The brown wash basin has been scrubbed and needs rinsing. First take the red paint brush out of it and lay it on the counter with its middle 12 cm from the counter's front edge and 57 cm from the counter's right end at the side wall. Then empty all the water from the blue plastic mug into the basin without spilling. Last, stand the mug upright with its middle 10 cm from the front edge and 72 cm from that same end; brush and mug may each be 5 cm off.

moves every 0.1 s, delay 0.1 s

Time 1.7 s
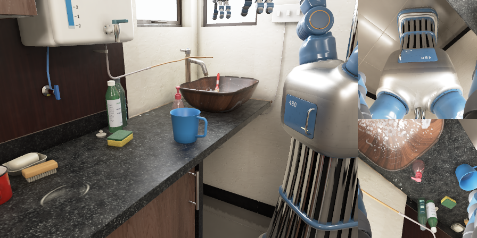C518 R547481583500600500519500402115t500428616i515570617m485570617e622418569 L559482482500600500481500598114t500572616i515429617m485429617e626416445

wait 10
R501504502501502500500t500505500i500494500m500494500
R501510505501505501500t500511500i500488500m500488500
R502520510502509501500t500511500
R503530514503513502500t500510499i500490499m500490499
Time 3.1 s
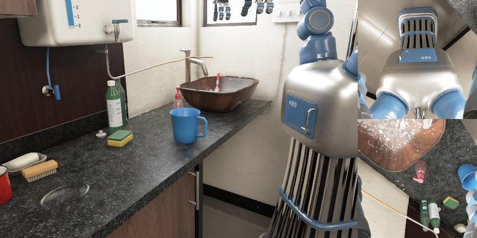C518 R547484585499600501514501401105t500435617i515563618m485563618e622418569 L559482482500600500481500598114t500572616i515429617m485429617e626416445

R504538517504517503500t500510499i500490499m500490499
R505542519505520503500t500511500i500489500m500489500
R505543519505520503500t500511499i500488498m500488498
R504543519505520503500t500512497i500488496m500488496
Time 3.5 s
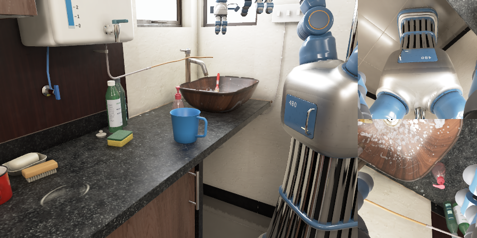C518 R549501592497600508487508401082t500446616i515551617m485551617e620419571 L559482482500600500481500598114t500572616i515429617m485429617e626416445

R504543520505520503500t500512495i500488494m500488494
R504543520505520503500t500513492i500487493m500487493
R505543520505520503500t500512494i500489495m500489495
R505544520505520503500t500503499i500497499m500497499
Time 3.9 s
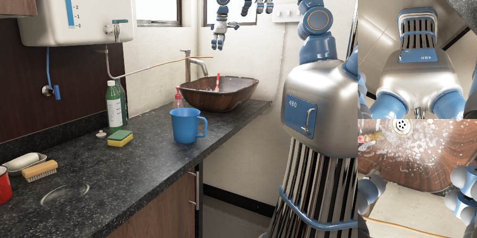C518 R550520601497599517458514410054t500461611i515537611m485537611e611423573 L559482482500600500481500598114t500572616i515429617m485429617e626416445

R504543520505520503500t500501499i500499499m500499499
R504543520505520503500t500501500i500500499m500500499
R504543520505520503500t500506497i500496498m500496498
R504543520505520503500t500501498i500499499m500499499
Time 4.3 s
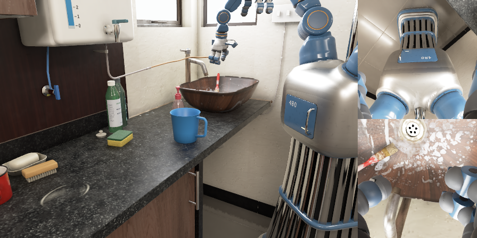C518 R552540610499597524432517428048t500464609i515534610m485534610e598430575 L559482482500600500481500598114t500572616i515429617m485429617e626416445

R504543520505520503500t500500499i500498500m500498500
R504543519506520503500t500505498i500494499m500494499
R504539519506519504500t500501500i500499500m500499500
R504534519506519505500t500504499i500498499m500498499
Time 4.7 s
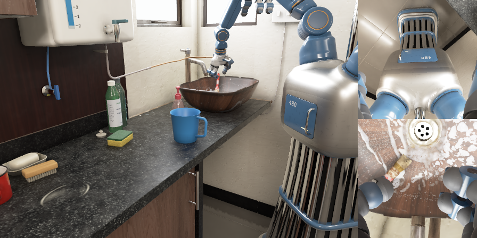C518 R554556618503595531415519450044t500466608i515532609m485532609e586440575 L559482482500600500481500598114t500572616i515429617m485429617e626416445

R505526519507518507500t500499501i500501501m500501501
R505518518508516509500
R504512517509515510500i500501501m500501501
R504509517510515510500
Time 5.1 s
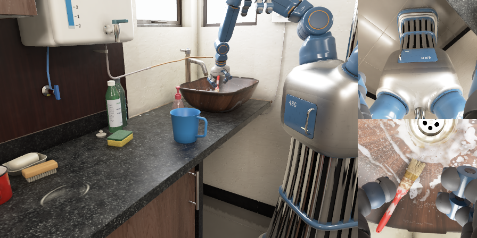C518 R556569627502591540403512479041t500468608i515531609m485531609e571453569 L559482482500600500481500598114t500572616i515429617m485429617e626416445

R504508518510515511500
R504508518510515511500
R503507516509513510500
R502506513508511508500
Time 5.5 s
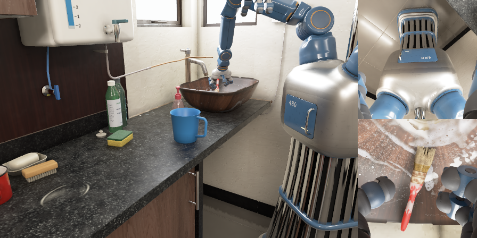C518 R557573633499586552400499500041t500467608i515531610m485531610e563462562 L559482482500600500481500598114t500572616i515429617m485429617e626416445

R503504509506508506500
R502502505503505504500
R501501503
R501501501501501500500
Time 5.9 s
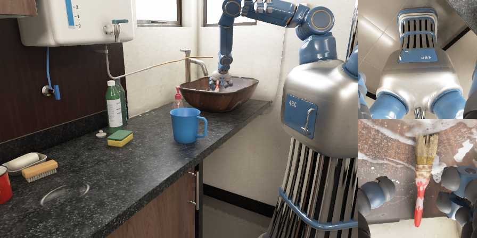C518 R558574638498581559401489512041t500467608i515531610m485531610e559470557 L559482482500600500481500598114t500572616i515429617m485429617e626416445

hold
hold
R500502503
R500505507
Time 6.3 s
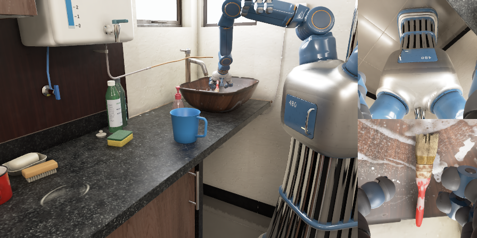C518 R558575638499580560401489513041t500467608i515531610m485531610e559471557 L559482482500600500481500598114t500572616i515429617m485429617e626416445

R499509513
R497512518
R496514520
R496514520
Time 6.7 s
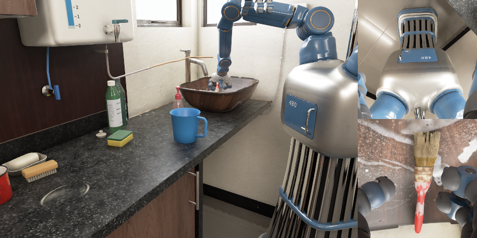C518 R557579644499580560401489513041t500467608i515531610m485531610e559476564 L559482482500600500481500598114t500572616i515429617m485429617e626416445

R497512518
R498511515
R498508511
R499504507
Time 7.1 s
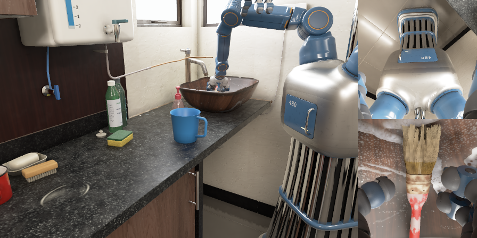C518 R556584651499580560401489513041t500467608i515531610m485531610e560481570 L559482482500600500481500598114t500572616i515429617m485429617e626416445

R500501503
hold
hold
Rt500503500i500497500m500497500
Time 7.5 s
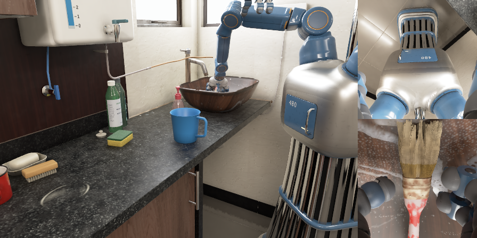C518 R555585653499580560401489513041t500467608i515531610m485531610e561482571 L559482482500600500481500598114t500572616i515429617m485429617e626416445

R500500500t500505500i500495500m500495500
Rt500505500i500495500m500495500
Rt500505500i500495500m500495500
Rt500505500i500495500m500495500
Rt500505500i500495500m500495500
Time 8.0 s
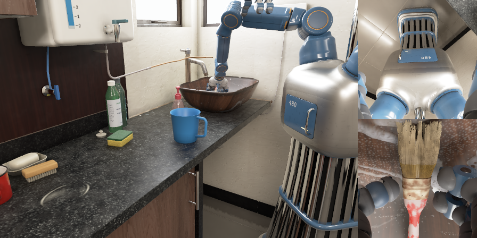C518 R555586653499580560401489513031t500472608i515526610m485526610e561482571 L559482482500600500481500598114t500572616i515429617m485429617e626416445

Rt500505500i500495500m500495500
Rt500505500i500495500m500495500
Rt500505500i500494500m500494500
Rt500500499i500500499m500494500
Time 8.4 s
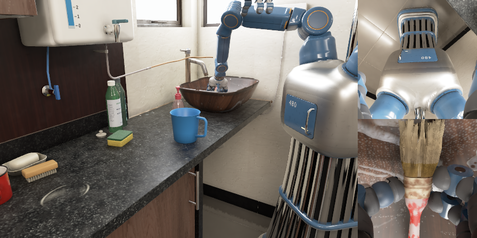C518 R555586653499580560401489513022t500477608i515522610m485521610e561482571 L559482482500600500481500598114t500572616i515429617m485429617e626416445

Rt500503498i500497498m500498498
R500500500499500500500t500507495i500494496m500495496
Rt500512492i500490494m500493494
Rt500512492m500491494
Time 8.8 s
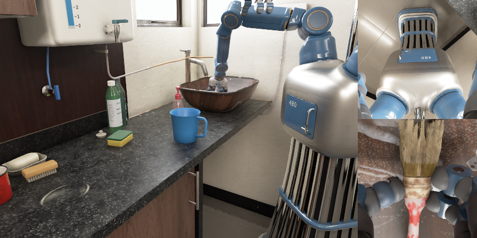C518 R555586653499581559401489513020t500478608i515521609m485520609e561481572 L559482482500600500481500598114t500572616i515429617m485429617e626416445

R501499500i500490494
R501498498
R502496495
R503491490
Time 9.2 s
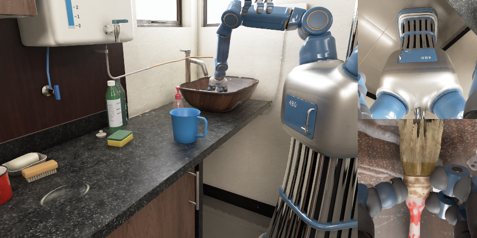C518 R555585652499581559401489513017t500480607i515520609m485519609e561481571 L559482482500600500481500598114t500572616i515429617m485429617e626416445

R504486485500499500500
R507479480498497499500
R510473476497495498500
R512467475496494498500
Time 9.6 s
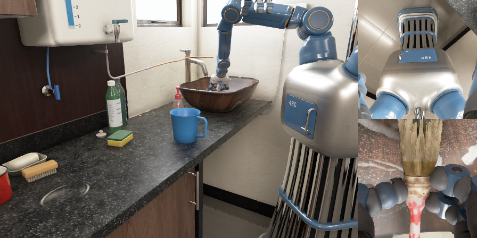C518 R558578645497582557401490510017t500480607i515520609m485519609e561470565 L559482482500600500481500598114t500572616i515429617m485429617e626416445

R511465473495492497500
R507469468493491496500
R502476463493490496500
R494484457493489496500
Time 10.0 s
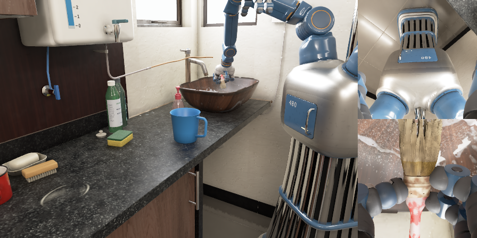C518 R561564632494586550400494498017t500480607i515520609m485519609e569451561 L559482482500600500481500598114t500572616i515429617m485429617e626416445

R488489452492489496500
R485492448492489496500
R484494448492488496500
R484494448492488496500
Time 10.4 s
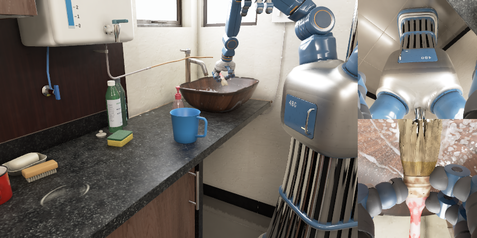C518 R556560611492592539402499481017t500480607i515520609m485519609e576440556 L559482482500600500481500598114t500572616i515429617m485429617e626416445

R484494448492488496500
R484494448492489496500
R484495449492489496500
R484495448492488496500
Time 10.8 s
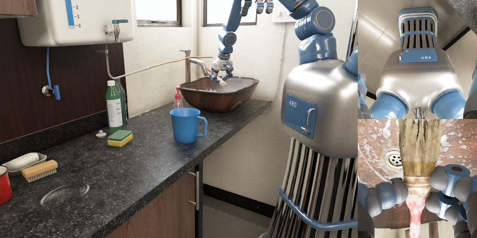C518 R549557588492596526407502465017t500480607i515520609m485519609e581435554 L559482482500600500481500598114t500572616i515429617m485429617e626416445

R485496448492489496500
R487499448492490496500
R490503448493490497500
R493507447493490497500
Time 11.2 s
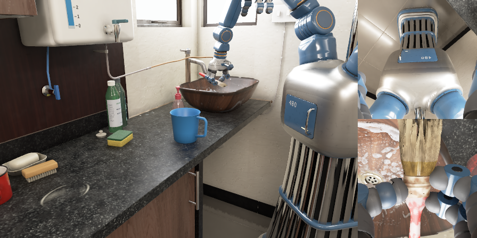C518 R543556565494599514414502449017t500480607i515520609m485519609e581434553 L559482482500600500481500598114t500572616i515429617m485429617e626416445

R495510447493491497500t500509495m500491494
R496515452494492497500
R496521459495493498500
R496530470496495499500
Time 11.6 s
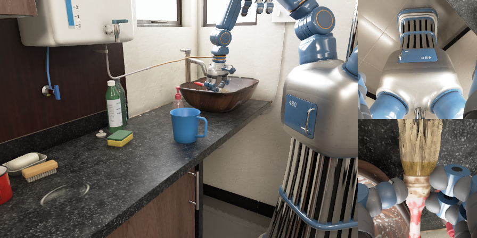C518 R541562543498600505421501438017t500480607i515520609m485519609e575439547 L559482482500600500481500598114t500572616i515429617m485429617e626416445

R496538480498497499500
R496545488
R497548494
R498545497
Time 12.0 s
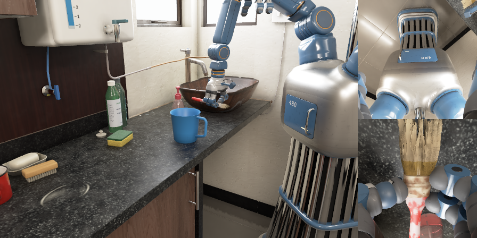C518 R539579535499600502424501435017t500480607i515520609m485519609e564455541 L559482482500600500481500598114t500572616i515429617m485429617e626416445

R498539497
R499530498
R500522499
R500513500
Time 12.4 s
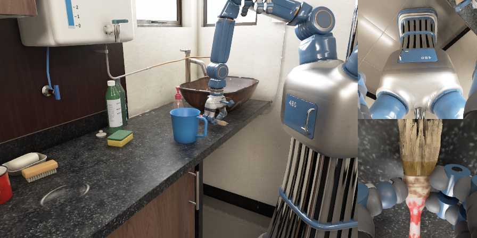C518 R538595534499600502424501435017t500480607i515520609m485519609e558467537 L559482482500600500481500598114t500572616i515429617m485429617e626416445

R501506500
R500502500
hold
hold
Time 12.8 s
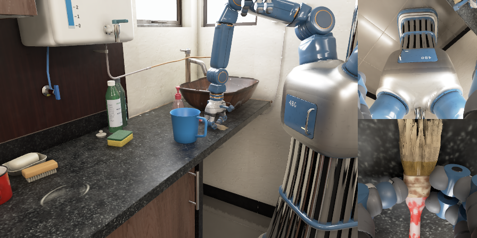C518 R538598534499600502424500435017t500480607i515520609m485519609e558469537 L559482482500600500481500598114t500572616i515429617m485429617e626416445

hold
Rt500505497i499495497m500495497
R501500500t500499500i500499500m500499500
Ri500501500m500501500
Rt500498500i500502500m500502500
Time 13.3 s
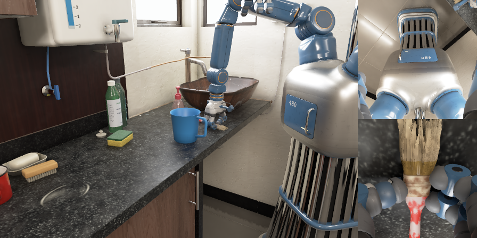C518 R538598534499600502424500435019t500478608i515520609m485519609e558469537 L559482482500600500481500598114t500572616i515429617m485429617e626416445

Rt500498500i500503500m500503500
R500499500t500498500i500503500m500503500
R500494500t500491500i500509500m500509500
R500487500t500490500i500509500m500510500
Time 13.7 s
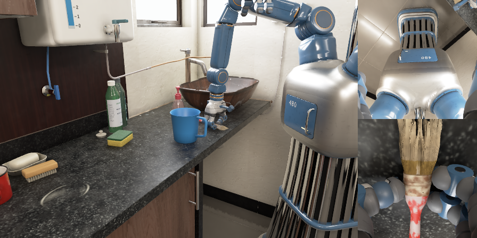C518 R538598534499600502424500435024t500476608i515523609m485522609e558469537 L559482482500600500481500598114t500572616i515429617m485429617e626416445

R500476500
R500469500
R501473500
R501483500
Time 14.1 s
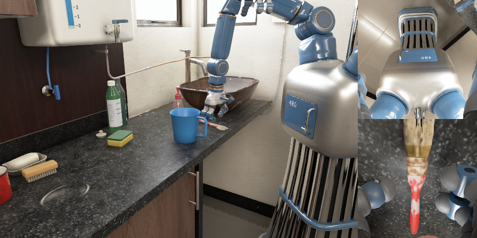C518 R538586534498600502424500435041t500467608i515531609m485531609e562458539 L559482482500600500481500598114t500572616i515429617m485429617e626416445

R500492500
hold
hold
hold
R502494502499501500500 L500501501501502501500
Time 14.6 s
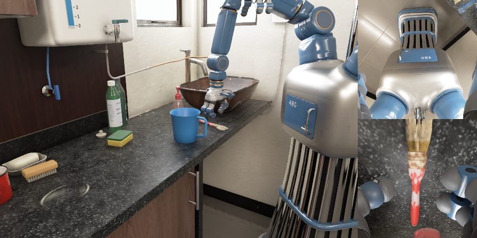C518 R538584534499600502424500435042t500467608i515531609m485531609e563457540 L559482482500600500481500598114t500572616i515429617m485429617e626416445

R503486504499502500500 L498503502501504502500
R505474509499505499500 L495505505502507504500
R508464513498508498500 L492508507504510506500
R512455518497512498500 L489511508505513508500
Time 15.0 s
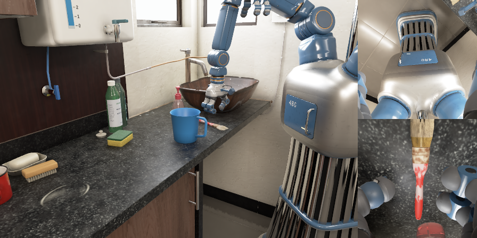C518 R539576537500600501420500439042t500467608i515531609m485531609e568448546 L557484484496600503489497599114t500572616i515429617m485429617e626416445

R515449521496514498500 L488512509506515509500
R515446523496515497500 L488512509506515510500
R515446524496515497500 L488513509506515510500
R516447524496515497500 L487513509506516509500
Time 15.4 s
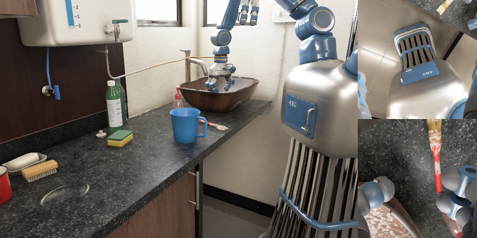C518 R545557545502600496411500455042t500467608i515531609m485531609e581435557 L553489487486598512509489599114t500572616i515429617m485429617e626417444

R517448525495516497500 L487513509506516509500
R517450527495518497500 L487513508506515510500
R518451529495519496500 L487513509506515510500
R519451530495519496500 L488513509505515509500
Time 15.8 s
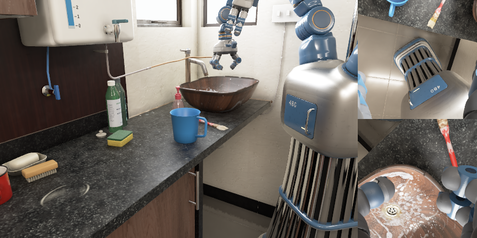C518 R553532557504599487402501482042t500467608i515531609m485531609e608422568 L546496491476593527537483592114t500572616i515429617m485429617e622419441

R519452530495519496500 L487513509506515509500
R518457528495518496500 L487513509506516509500
R515464524496516497500 L487513508506516510500
R510474517497511498500 L487513508506515510500
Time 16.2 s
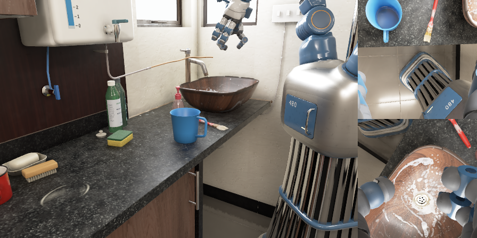C518 R561512570504598478401506509042t500467608i515531609m485531609e625418570 L540501495471587540559483579114t500572616i515429617m485429617e615422437

R506484510498507498500 L487513509506515509500
R502493505 L487514509506515509500
R500498502 L488516509506513510500
L492521508506509510500
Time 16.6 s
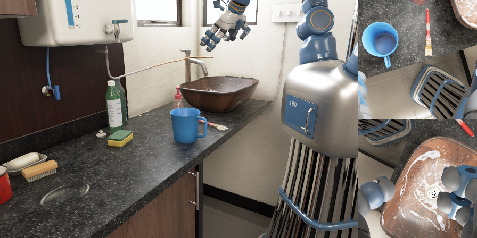C518 R563506574503597476402508517042t500467608i515531609m485531609e628418570 L535508499470579554577487562114t500572616i515429617m485429617e606430430

L497525508507504510500
L502531508508497511500
L505537507509492512500
L507540506509489512500
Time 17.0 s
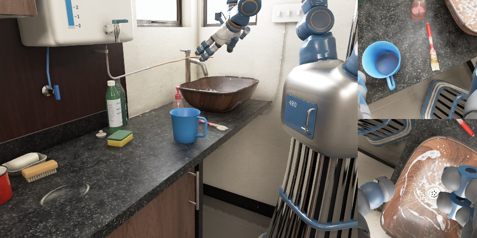C518 R563506574504597476402508517042t500467608i515531609m485531609e628418570 L534520503460567562580493559114t500572616i515429617m485429617e598441422

L508541506509488512500
L509541507509488512500e470552490
L508540507510488512500e469560494
L508540507510488512500
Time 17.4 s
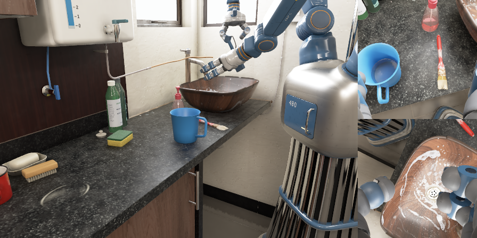C518 R563506574504597476402508517042t500467608i515531609m485531609e628418570 L537536505441552562571497570114t500572616i515429617m485429617e589456418

L508540507509488513500
L507541506509488512500
L507540506509487512500
L506539505507486512500
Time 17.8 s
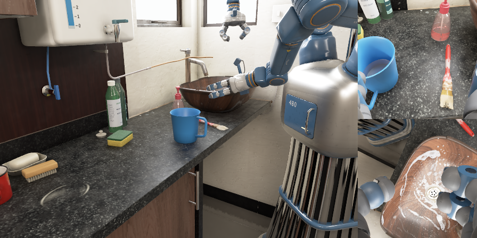C518 R563506574504597476402508517042t500467608i515531609m485531609e628418570 L540556509421529554556498583114t500572616i515429617m485429617e577496420

L505537504506486511500
L503532502504487510500
L502526501502489508500
L501518501501492506500
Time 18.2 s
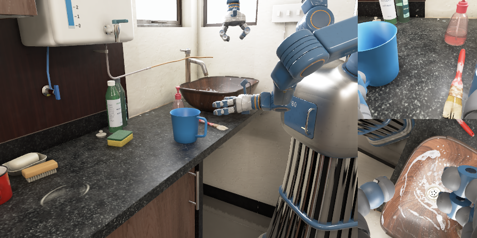C518 R563506574504597476402508517042t500467608i515531609m485531609e628418570 L542571510409512539539499592114t500572616i515429617m485429617e578521429

L501511500501495504500
L501505500
L501502500500499500500
L500500500
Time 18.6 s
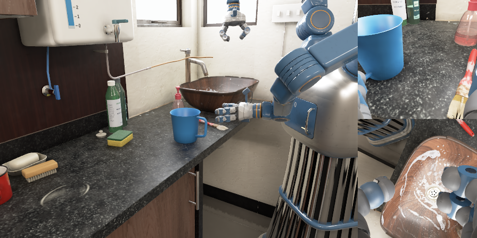C518 R563506574504597476402508517042t500467608i515531609m485531609e628418570 L542575510406507533533500594114t500572616i515429617m485429617e579526432

hold
hold
hold
L496502500
L491505500
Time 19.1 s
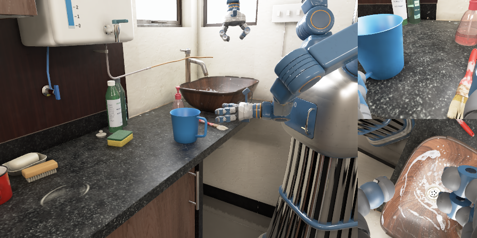C518 R563506574504597476402508517042t500467608i515531609m485531609e628418570 L542576510406507533533500594114t500572616i515429617m485429617e579526432

L485508500
L481510499
L480509495
L481506489
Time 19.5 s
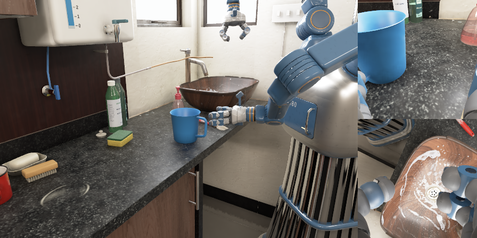C518 R563506574504597476402508517042t500467608i515531609m485531609e628418570 L534580509406507533533500594114t500572616i515429617m485429617e579526433

L482503484
L483500482
L482499482
L481500484
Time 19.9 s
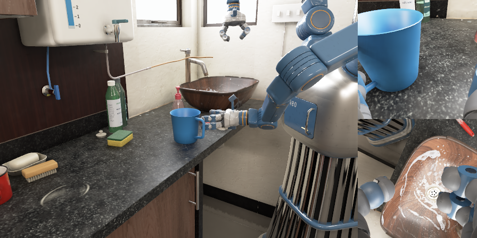C518 R563506574504597476402508517042t500467608i515531609m485531609e628418570 L527580503406507533533500594114t500572616i515430617m485429617e579524430

L480500486
L479499488
L477499491
L476500493
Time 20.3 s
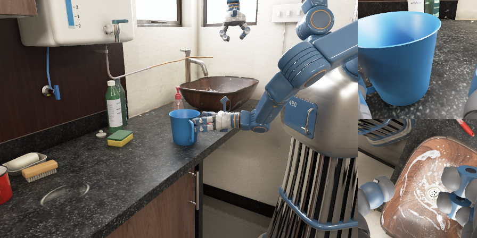C518 R563506574504597476402508517042t500467608i515531609m485531609e628418570 L517580497406507533533500595114t500572616i515429617m485429617e579521427

L476500496
L476499499
L476499502
L477500503
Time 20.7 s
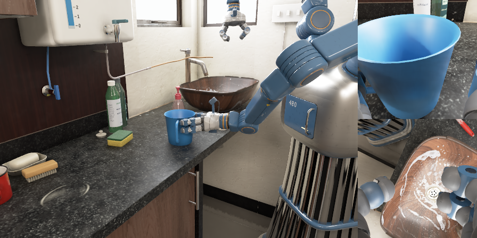C518 R563506574504597476402508517042t500467608i515531609m485531609e628418570 L506580496406507533533500595114t500572616i515429617m485429617e578520429

L478501505
L480502507i500502501
L485507506
L492511504
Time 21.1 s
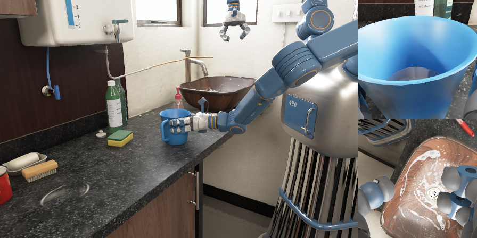C518 R563506574504597476402508517042t500467608i515531609m485531609e628418570 L497582498406507533533500595114t500572616i515428617m485429617e577522435

L497510502i500503501
L499507500
L500504500
hold
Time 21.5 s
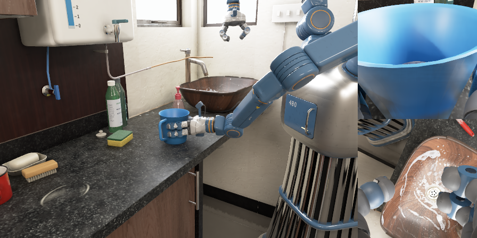C518 R563506574504597476402508517042t500467608i515531609m485531609e628418570 L496585498406507533533500594114t500572616i515431618m485429617e577525437

Li500499500
hold
Lt500498500i500502500m500503500
Lt500495500i500505500m500505500
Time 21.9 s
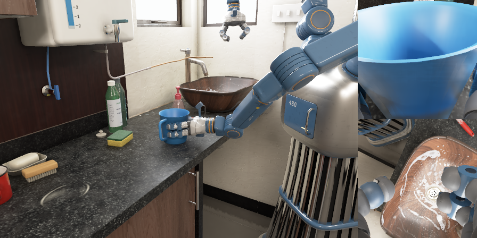C518 R563506574504597476402508517042t500467608i515531609m485531609e628418570 L496585499406507533533500594114t500571616i515430618m485430617e577525437

Lt500495500m500505500
Lt500495500i500504500m500504500
Lt500496500i500498500m500504500
Lt500495500i500497500m500504500
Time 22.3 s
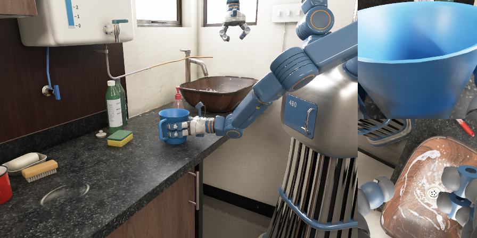C518 R563506574504597476402508517042t500467608i515531609m485531609e628418570 L496585498406507533533500594108t500565616i515434618m485436618e577525437

Lt500496500m500504500
Lt500496500m500504500
Lt500496500m500499500
Lt500501500m500499500
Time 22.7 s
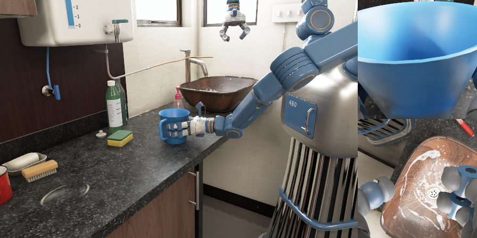C518 R563506574504597476402508517042t500467608i515531609m485531609e628418570 L496585499406507533533500594103t500561616i515431618m485439618e577525437

Lt500495501i500505502m500505501
Lt500489502i500510503m500511502
Lt500483502i500514504m500514502
L500498500
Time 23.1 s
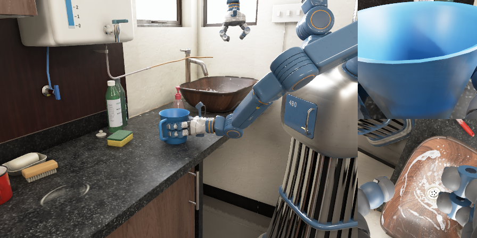C518 R563506574504597476402508517042t500467608i515531609m485531609e628418570 L496585499406507533533500594098t500559617i515435619m485440618e577525437

L500495500t500485501i500511502m500514501
L501488503
L502482506500501500500
L504474511500503500500
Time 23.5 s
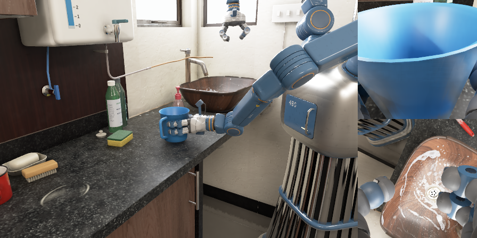C518 R563506574504597476402508517042t500467608i515531609m485531609e628418570 L497582499406507533533500594095t500557617i515437619m484441618e577524436

L506469515500504500500
L509466521500505501500
L512465526500506501500
L515467531500508500500
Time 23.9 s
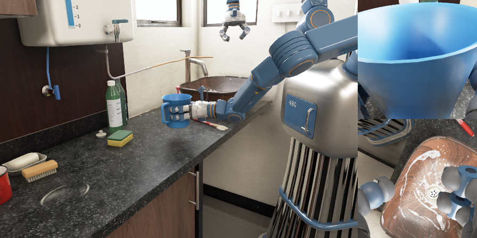C518 R563506574504597476402508517042t500467608i515531609m485531609e628418570 L500568508409507540540500592095t500557617i515438619m484441618e574512435

L518471536500510500500
L521475539500512500500
L524479542500513500500
L525481542500514500500
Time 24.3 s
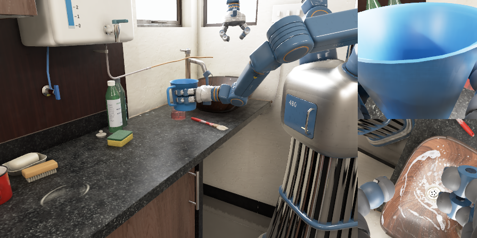C518 R563506574504597476402508517042t500467608i515531609m485531609e628418570 L509557525417507555555500584094t500557617i515438619m484441618e572504438

L525482544500514500500e496486516
L524482543500514501500e496488519
L524483544500514501500
L522485545500513500500
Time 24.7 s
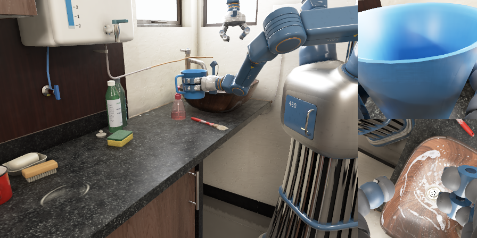C518 R563506574504597476402508517042t500467608i515531609m485531609e628419570 L520549544430507571571500570094t500557617i515438619m484441618e570499445

L520488546500512500500
L518491547500511500500
L516494548500510500500
L514497549500509500500i501508502m502513502
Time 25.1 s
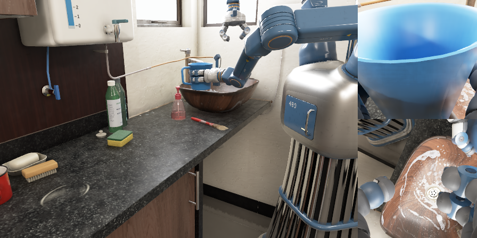C518 R563506574504597476402508517042t500467608i515531609m485531609e628418570 L527545565443507582582500557094t500557617i515438619m484441618e570498457

L512501549500509501500
L511502548498507503500
L510503545496506504500
L509502542494505506500
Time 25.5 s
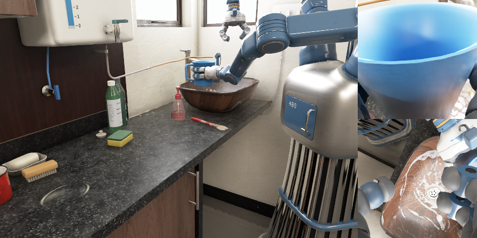C518 R563506574504597476402508517042t500467608i515531609m485531609e628418570 L532547586452508588588505547095t500557617i515438619m485441618e573502474

L507503539492504509500
L507504534491503511500
L506504528490502511500
L504504522491501509500
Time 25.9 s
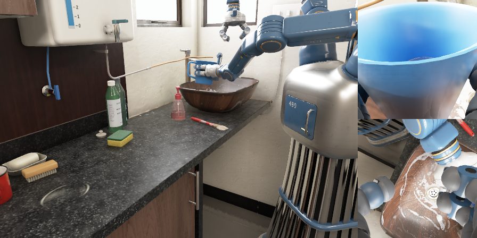C518 R563506574504597476402508517042t500467608i515531609m485531609e628418570 L535549601455513589588523541094t500557617i515438619m485441618e578502489

L503502517494501507500
L502501511496500505500
L502500506497500504500
hold
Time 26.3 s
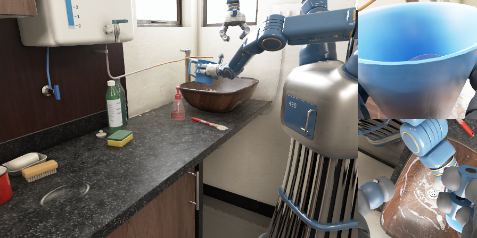C518 R563506574504597476402508517042t500467608i515531609m485531609e628418570 L536549607455516588586533538094t500557617i515438619m485441618e582501496

L500499500
L500499500
hold
hold
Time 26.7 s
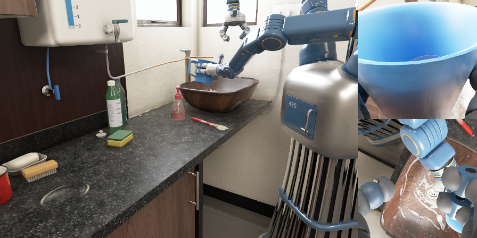C518 R563506574504597476402508517042t500467608i515531609m485531609e628418570 L536549607455516588586534538094t500557617i515438619m485441618e582501496

hold
L501502499498500501500
L501505498496501503500
L501510498494502505500
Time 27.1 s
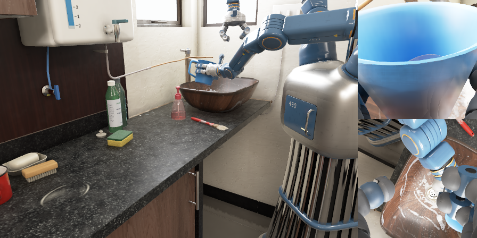C518 R563506574504597476402508517042t500467608i515531609m485531609e628418570 L536551607455518588586537536094t500557617i515438619m485441618e582501497

L502516497491503508500
L503521496488504510500
L502523495486504511500
L502524495485505511500i502508502
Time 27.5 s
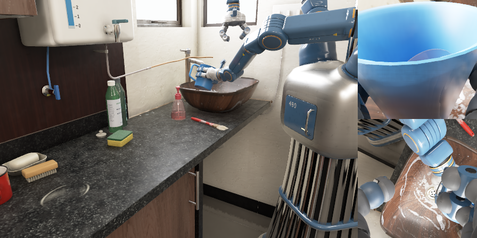C518 R563506574504597476402508517042t500467608i515531609m485531609e628419570 L537558605457525587582551526094t500557617i515438619m485441618e583501498

L503524495485505511500
L503520497487504511500
L501516498489504510500
L501510500492504509500t500486500i499510502m500513501
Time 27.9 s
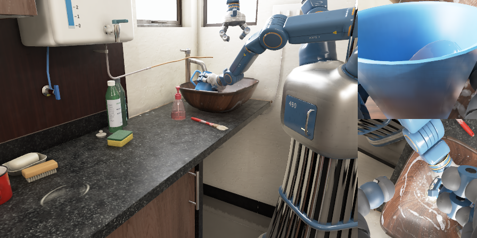C518 R563506574504597476402508517042t500467608i515531609m485531609e628418570 L538569604458536583572569507095t500557617i516438619m485441618e587501504

L500505502494503509500
L499502502495503508500
L500501503496503508500
L500501503496503508500t500485500i501511501m501514500
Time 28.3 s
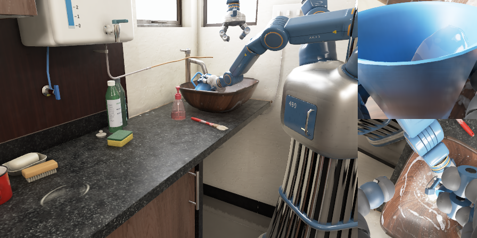C518 R563506574504597476402508517042t500467608i515531609m485531609e628418570 L537571605457538582563577497094t500557617i514438619m484441618e589502506

L500501503496504508500
L500501503496504508500
L499500504496503508500
L500500504496503508500
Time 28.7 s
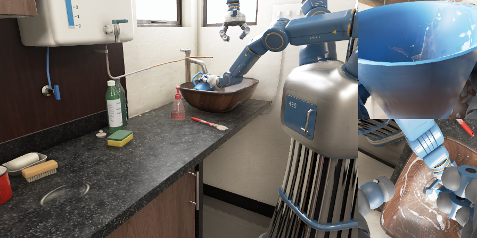C518 R563506574504597476402508517042t500467608i515531609m485531609e628418570 L537571606457538582553584489094t500557616i515439619m484442617e591504509

L501500503496504508500
L502500503496504508500t500484500i500511502m501515501
L502499503496504508500
L503499504496504509500
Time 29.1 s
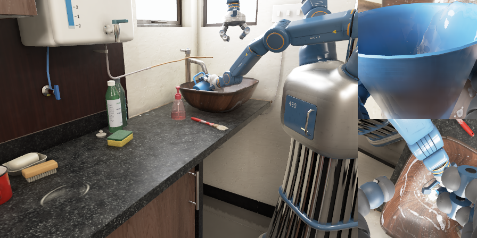C518 R563506574504597476402508517042t500467608i515531609m485531609e628418570 L538571608458538582542589481093t500557616i515439618m484442617e593504511

L503499504496504509500
L503500503496503509500
L503499503495503509500
L503499504495504508500
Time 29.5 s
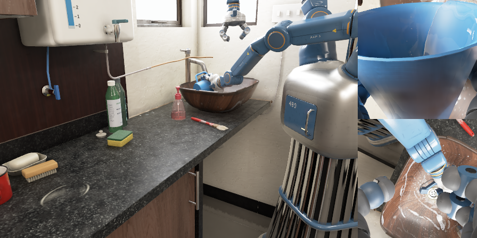C518 R563506574504597476402508517042t500467608i515531609m485531609e628419570 L539572609457538582528592473093t500557616i515439618m484442617e596504513

L502499504496504508500
L504500503495504509500
L505499503495505511500
L506497504494505512500
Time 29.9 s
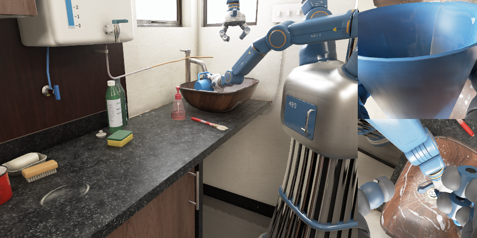C518 R563506574504597476402508517042t500467608i515531609m485531609e628419570 L540571611457538582516593466093t500556616i515439618m484442617e597504515

L507497505493506513500
L508495505493506514500
L508496505493506514500
L508496505493507514500
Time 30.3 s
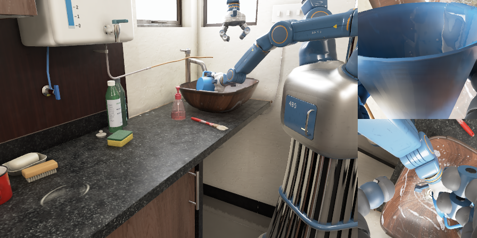C518 R563506574504597476402508517042t500467608i515531609m485531609e628418570 L543570613457537582491589455093t500556616i515439618m484442617e602501519

L508497504493506514500
L507497504494505512500
L505498503496504508500
L503499501497502504500
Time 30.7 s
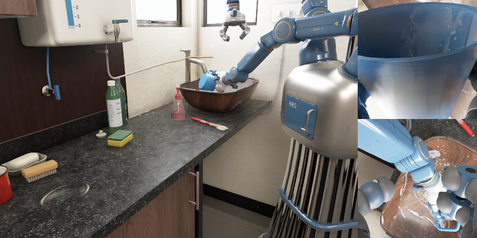C518 R563506574504597476402508517042t500467608i515531609m485531609e628418570 L546569615458537583472581449093t500556616i515439618m484442617e606500522

hold
L500499500500500501500
hold
hold
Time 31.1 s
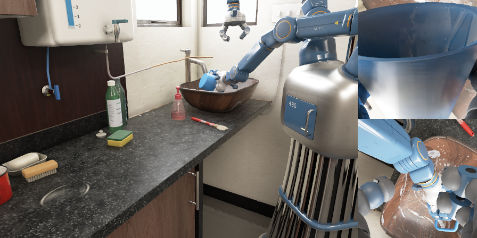C518 R563506574504597476402508517042t500467608i515531609m485531609e628419570 L546569615457537582470580448093t500556616i515439618m484442617e607500523

hold
hold
L499498499502499498500
L498496498504498495500
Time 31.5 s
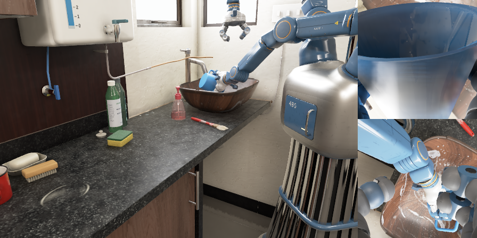C518 R563506574504597476402508517042t500467608i515531609m485531609e628419570 L546568615457537583472581449093t500556616i515439618m484442617e606499523

L495492496507497490500
L492487494511495486500e489492493
L490485491514493483500e485490489
L489484490516493481500e482490485
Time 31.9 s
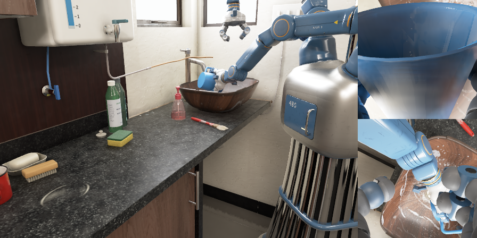C518 R563506574504597476402508517042t500467608i515531609m485531609e628418570 L543564612458532585492592461093t500556616i515439618m484442617e602496519

L489483490517493480500
L489482491517492480500
L489483491517492479500
L489483490517493479500
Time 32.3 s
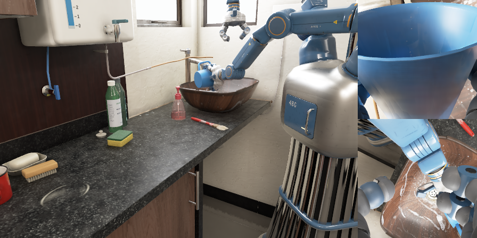C518 R563506574504597476402508517042t500467608i515531609m485531609e628418570 L539557609457525587520596483093t500556616i515439618m484442617e596493514

L489483487516493480500
L490485484516492480500
L492486476517492480500
L494488467517492480500
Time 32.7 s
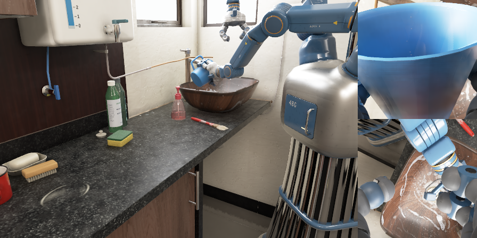C518 R563506574504597476402508517042t500467608i515531609m485531609e628418570 L534550601452516586553584514093t500556616i515439618m484442617e586489503

L496489458517492480500
L497491452516493480500
L498492449516493480500
L498492449517493480500
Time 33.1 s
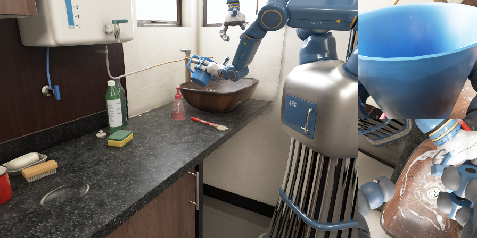C518 R563506574504597476402508517042t500467608i515531609m485531609e628418570 L532546581446510583572558539093t500556616i515439618m484442617e577483485

L498492449517492480500e486493454
L497493449516492481500e489495454
L497498450515492483500e491501455
L496505451513493485500e493507457
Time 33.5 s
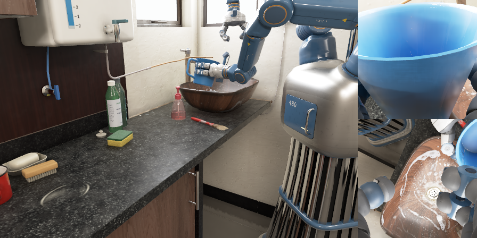C518 R563506574504597476402508517042t500467608i515531609m485531609e628418570 L531543558438507578577524559093t500556616i515439618m484442617e572482465

L494515454509493489500e495512464
L491524456506492492500e497516471
L490530457503492495500
L490533458502492497500
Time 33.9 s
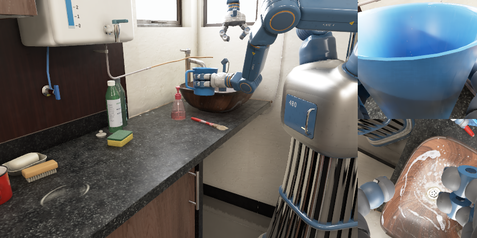C518 R563506574504597476402508517042t500467608i515531609m485531609e628418570 L528553539431508572572507569093t500556616i515439618m484442617e570488451

L489534458502492498500
L489535458502492498500
L489535459501492497500
L489535462501493497500
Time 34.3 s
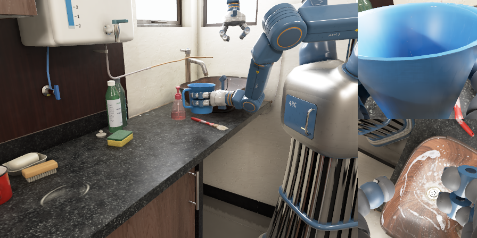C518 R563506574504597476402508517042t500467608i515531609m485531609e628418570 L523568521423509563563502577093t500556616i515439618m484442617e571500442

L491533469501495498500
L492531476501496499500
L494525485
L497519492e502514503
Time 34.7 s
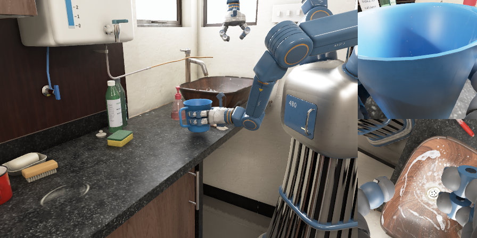C518 R563506574504597476402508517042t500467608i515531609m485531609e628418570 L519581510420510559559500581093t500556616i515439618m484442617e573510438

L499512497
L500506500
L500503500
hold
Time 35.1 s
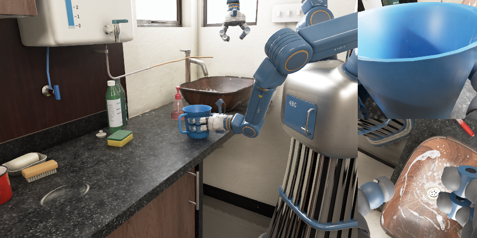C518 R563506574504597476402508517042t500467608i515531609m485531609e628418570 L519585509420510559559500581093t500556616i515439618m484442617e573513440

L500500500
hold
Lt500488500i500509501m500511501
L500500500t500496501i500503501m500504501
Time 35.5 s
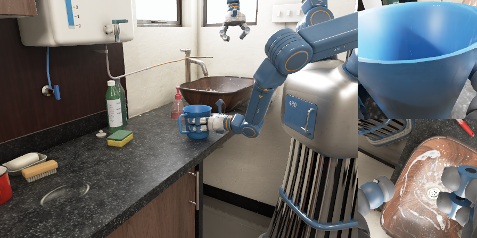C518 R563506574504597476402508517042t500467608i515531609m485531609e628418570 L519585509420510559559500581093t500556616i515439618m484442617e573513440

L500501500t500501500i500499500m500499500
Lt500501500i500499500m500499500
Lt500501500i500498500m500499500
Lt500502500m500498500
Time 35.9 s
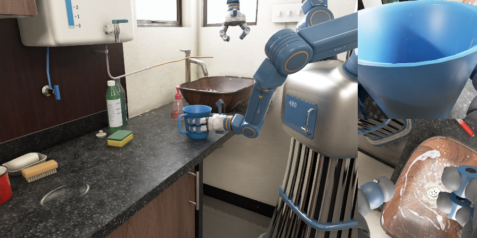C518 R563506574504597476402508517042t500467608i515531609m485531609e628418570 L519585509420510559559500581098t500559616i515437618m485439617e573513440

Lt500507500i500496500m500495500
L503499498t500514499i500495500m500491500
L507498495i500495500m500493501
L513496490t500507500
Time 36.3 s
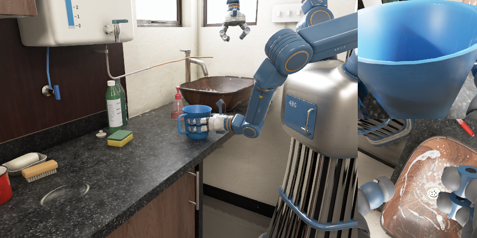C518 R563506574504597476402508517042t500467608i515531609m485531609e628418570 L520585508420510559559500581113t500568616i515432618m485433617e573513439

L519495486i500499500m500498500
L524494483
L526491482
L526487482
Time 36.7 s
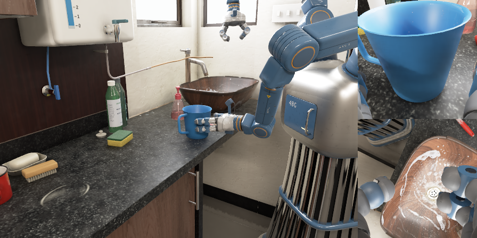C518 R563506574504597476402508517042t500467608i515531609m485531609e628418570 L530582501420510559559500581114t500572615i515430618m485429617e574509431

L524483483
L521481485
L517481487
L512485491
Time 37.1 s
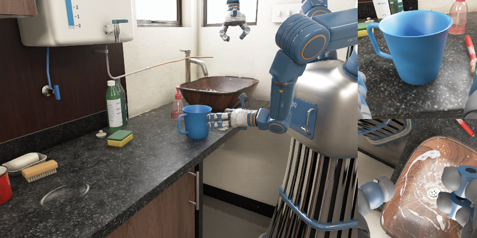C518 R563506574504597476402508517042t500467608i515531609m485531609e628418570 L539576495420510558559500581114t500572616i515430618m485429617e575504426

L507491495
L503496498
hold
hold
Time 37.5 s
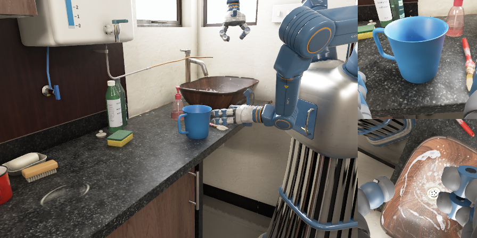C518 R563506574504597476402508517042t500467608i515531609m485531609e628418570 L541572493420510559559500581114t500572616i515430618m485429617e576500422

hold
hold
hold
hold
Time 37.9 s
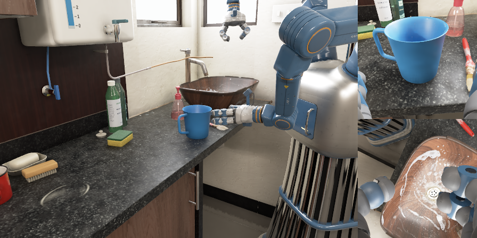C518 R563506574504597476402508517042t500467608i515531609m485531609e628418570 L541572493420510559559500581114t500572616i515430618m485429617e576500422

hold
hold
hold
hold
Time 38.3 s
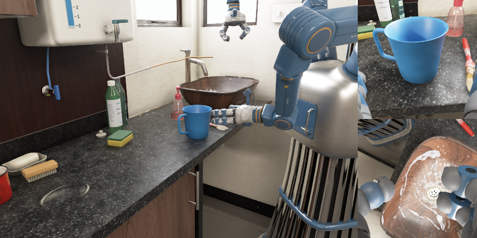C518 R563506574504597476402508517042t500467608i515531609m485531609e628418570 L541572493420510559559500581114t500572616i515430618m485429617e576500422

hold
hold
hold
hold
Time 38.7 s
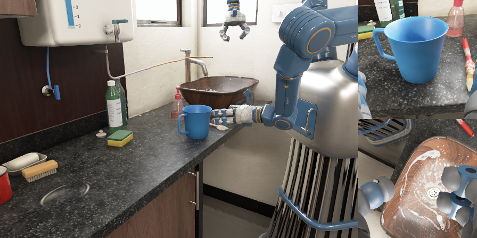C518 R563506574504597476402508517042t500467608i515531609m485531609e628418570 L541572493420510559559500581114t500572616i515430618m485429617e576500422

done
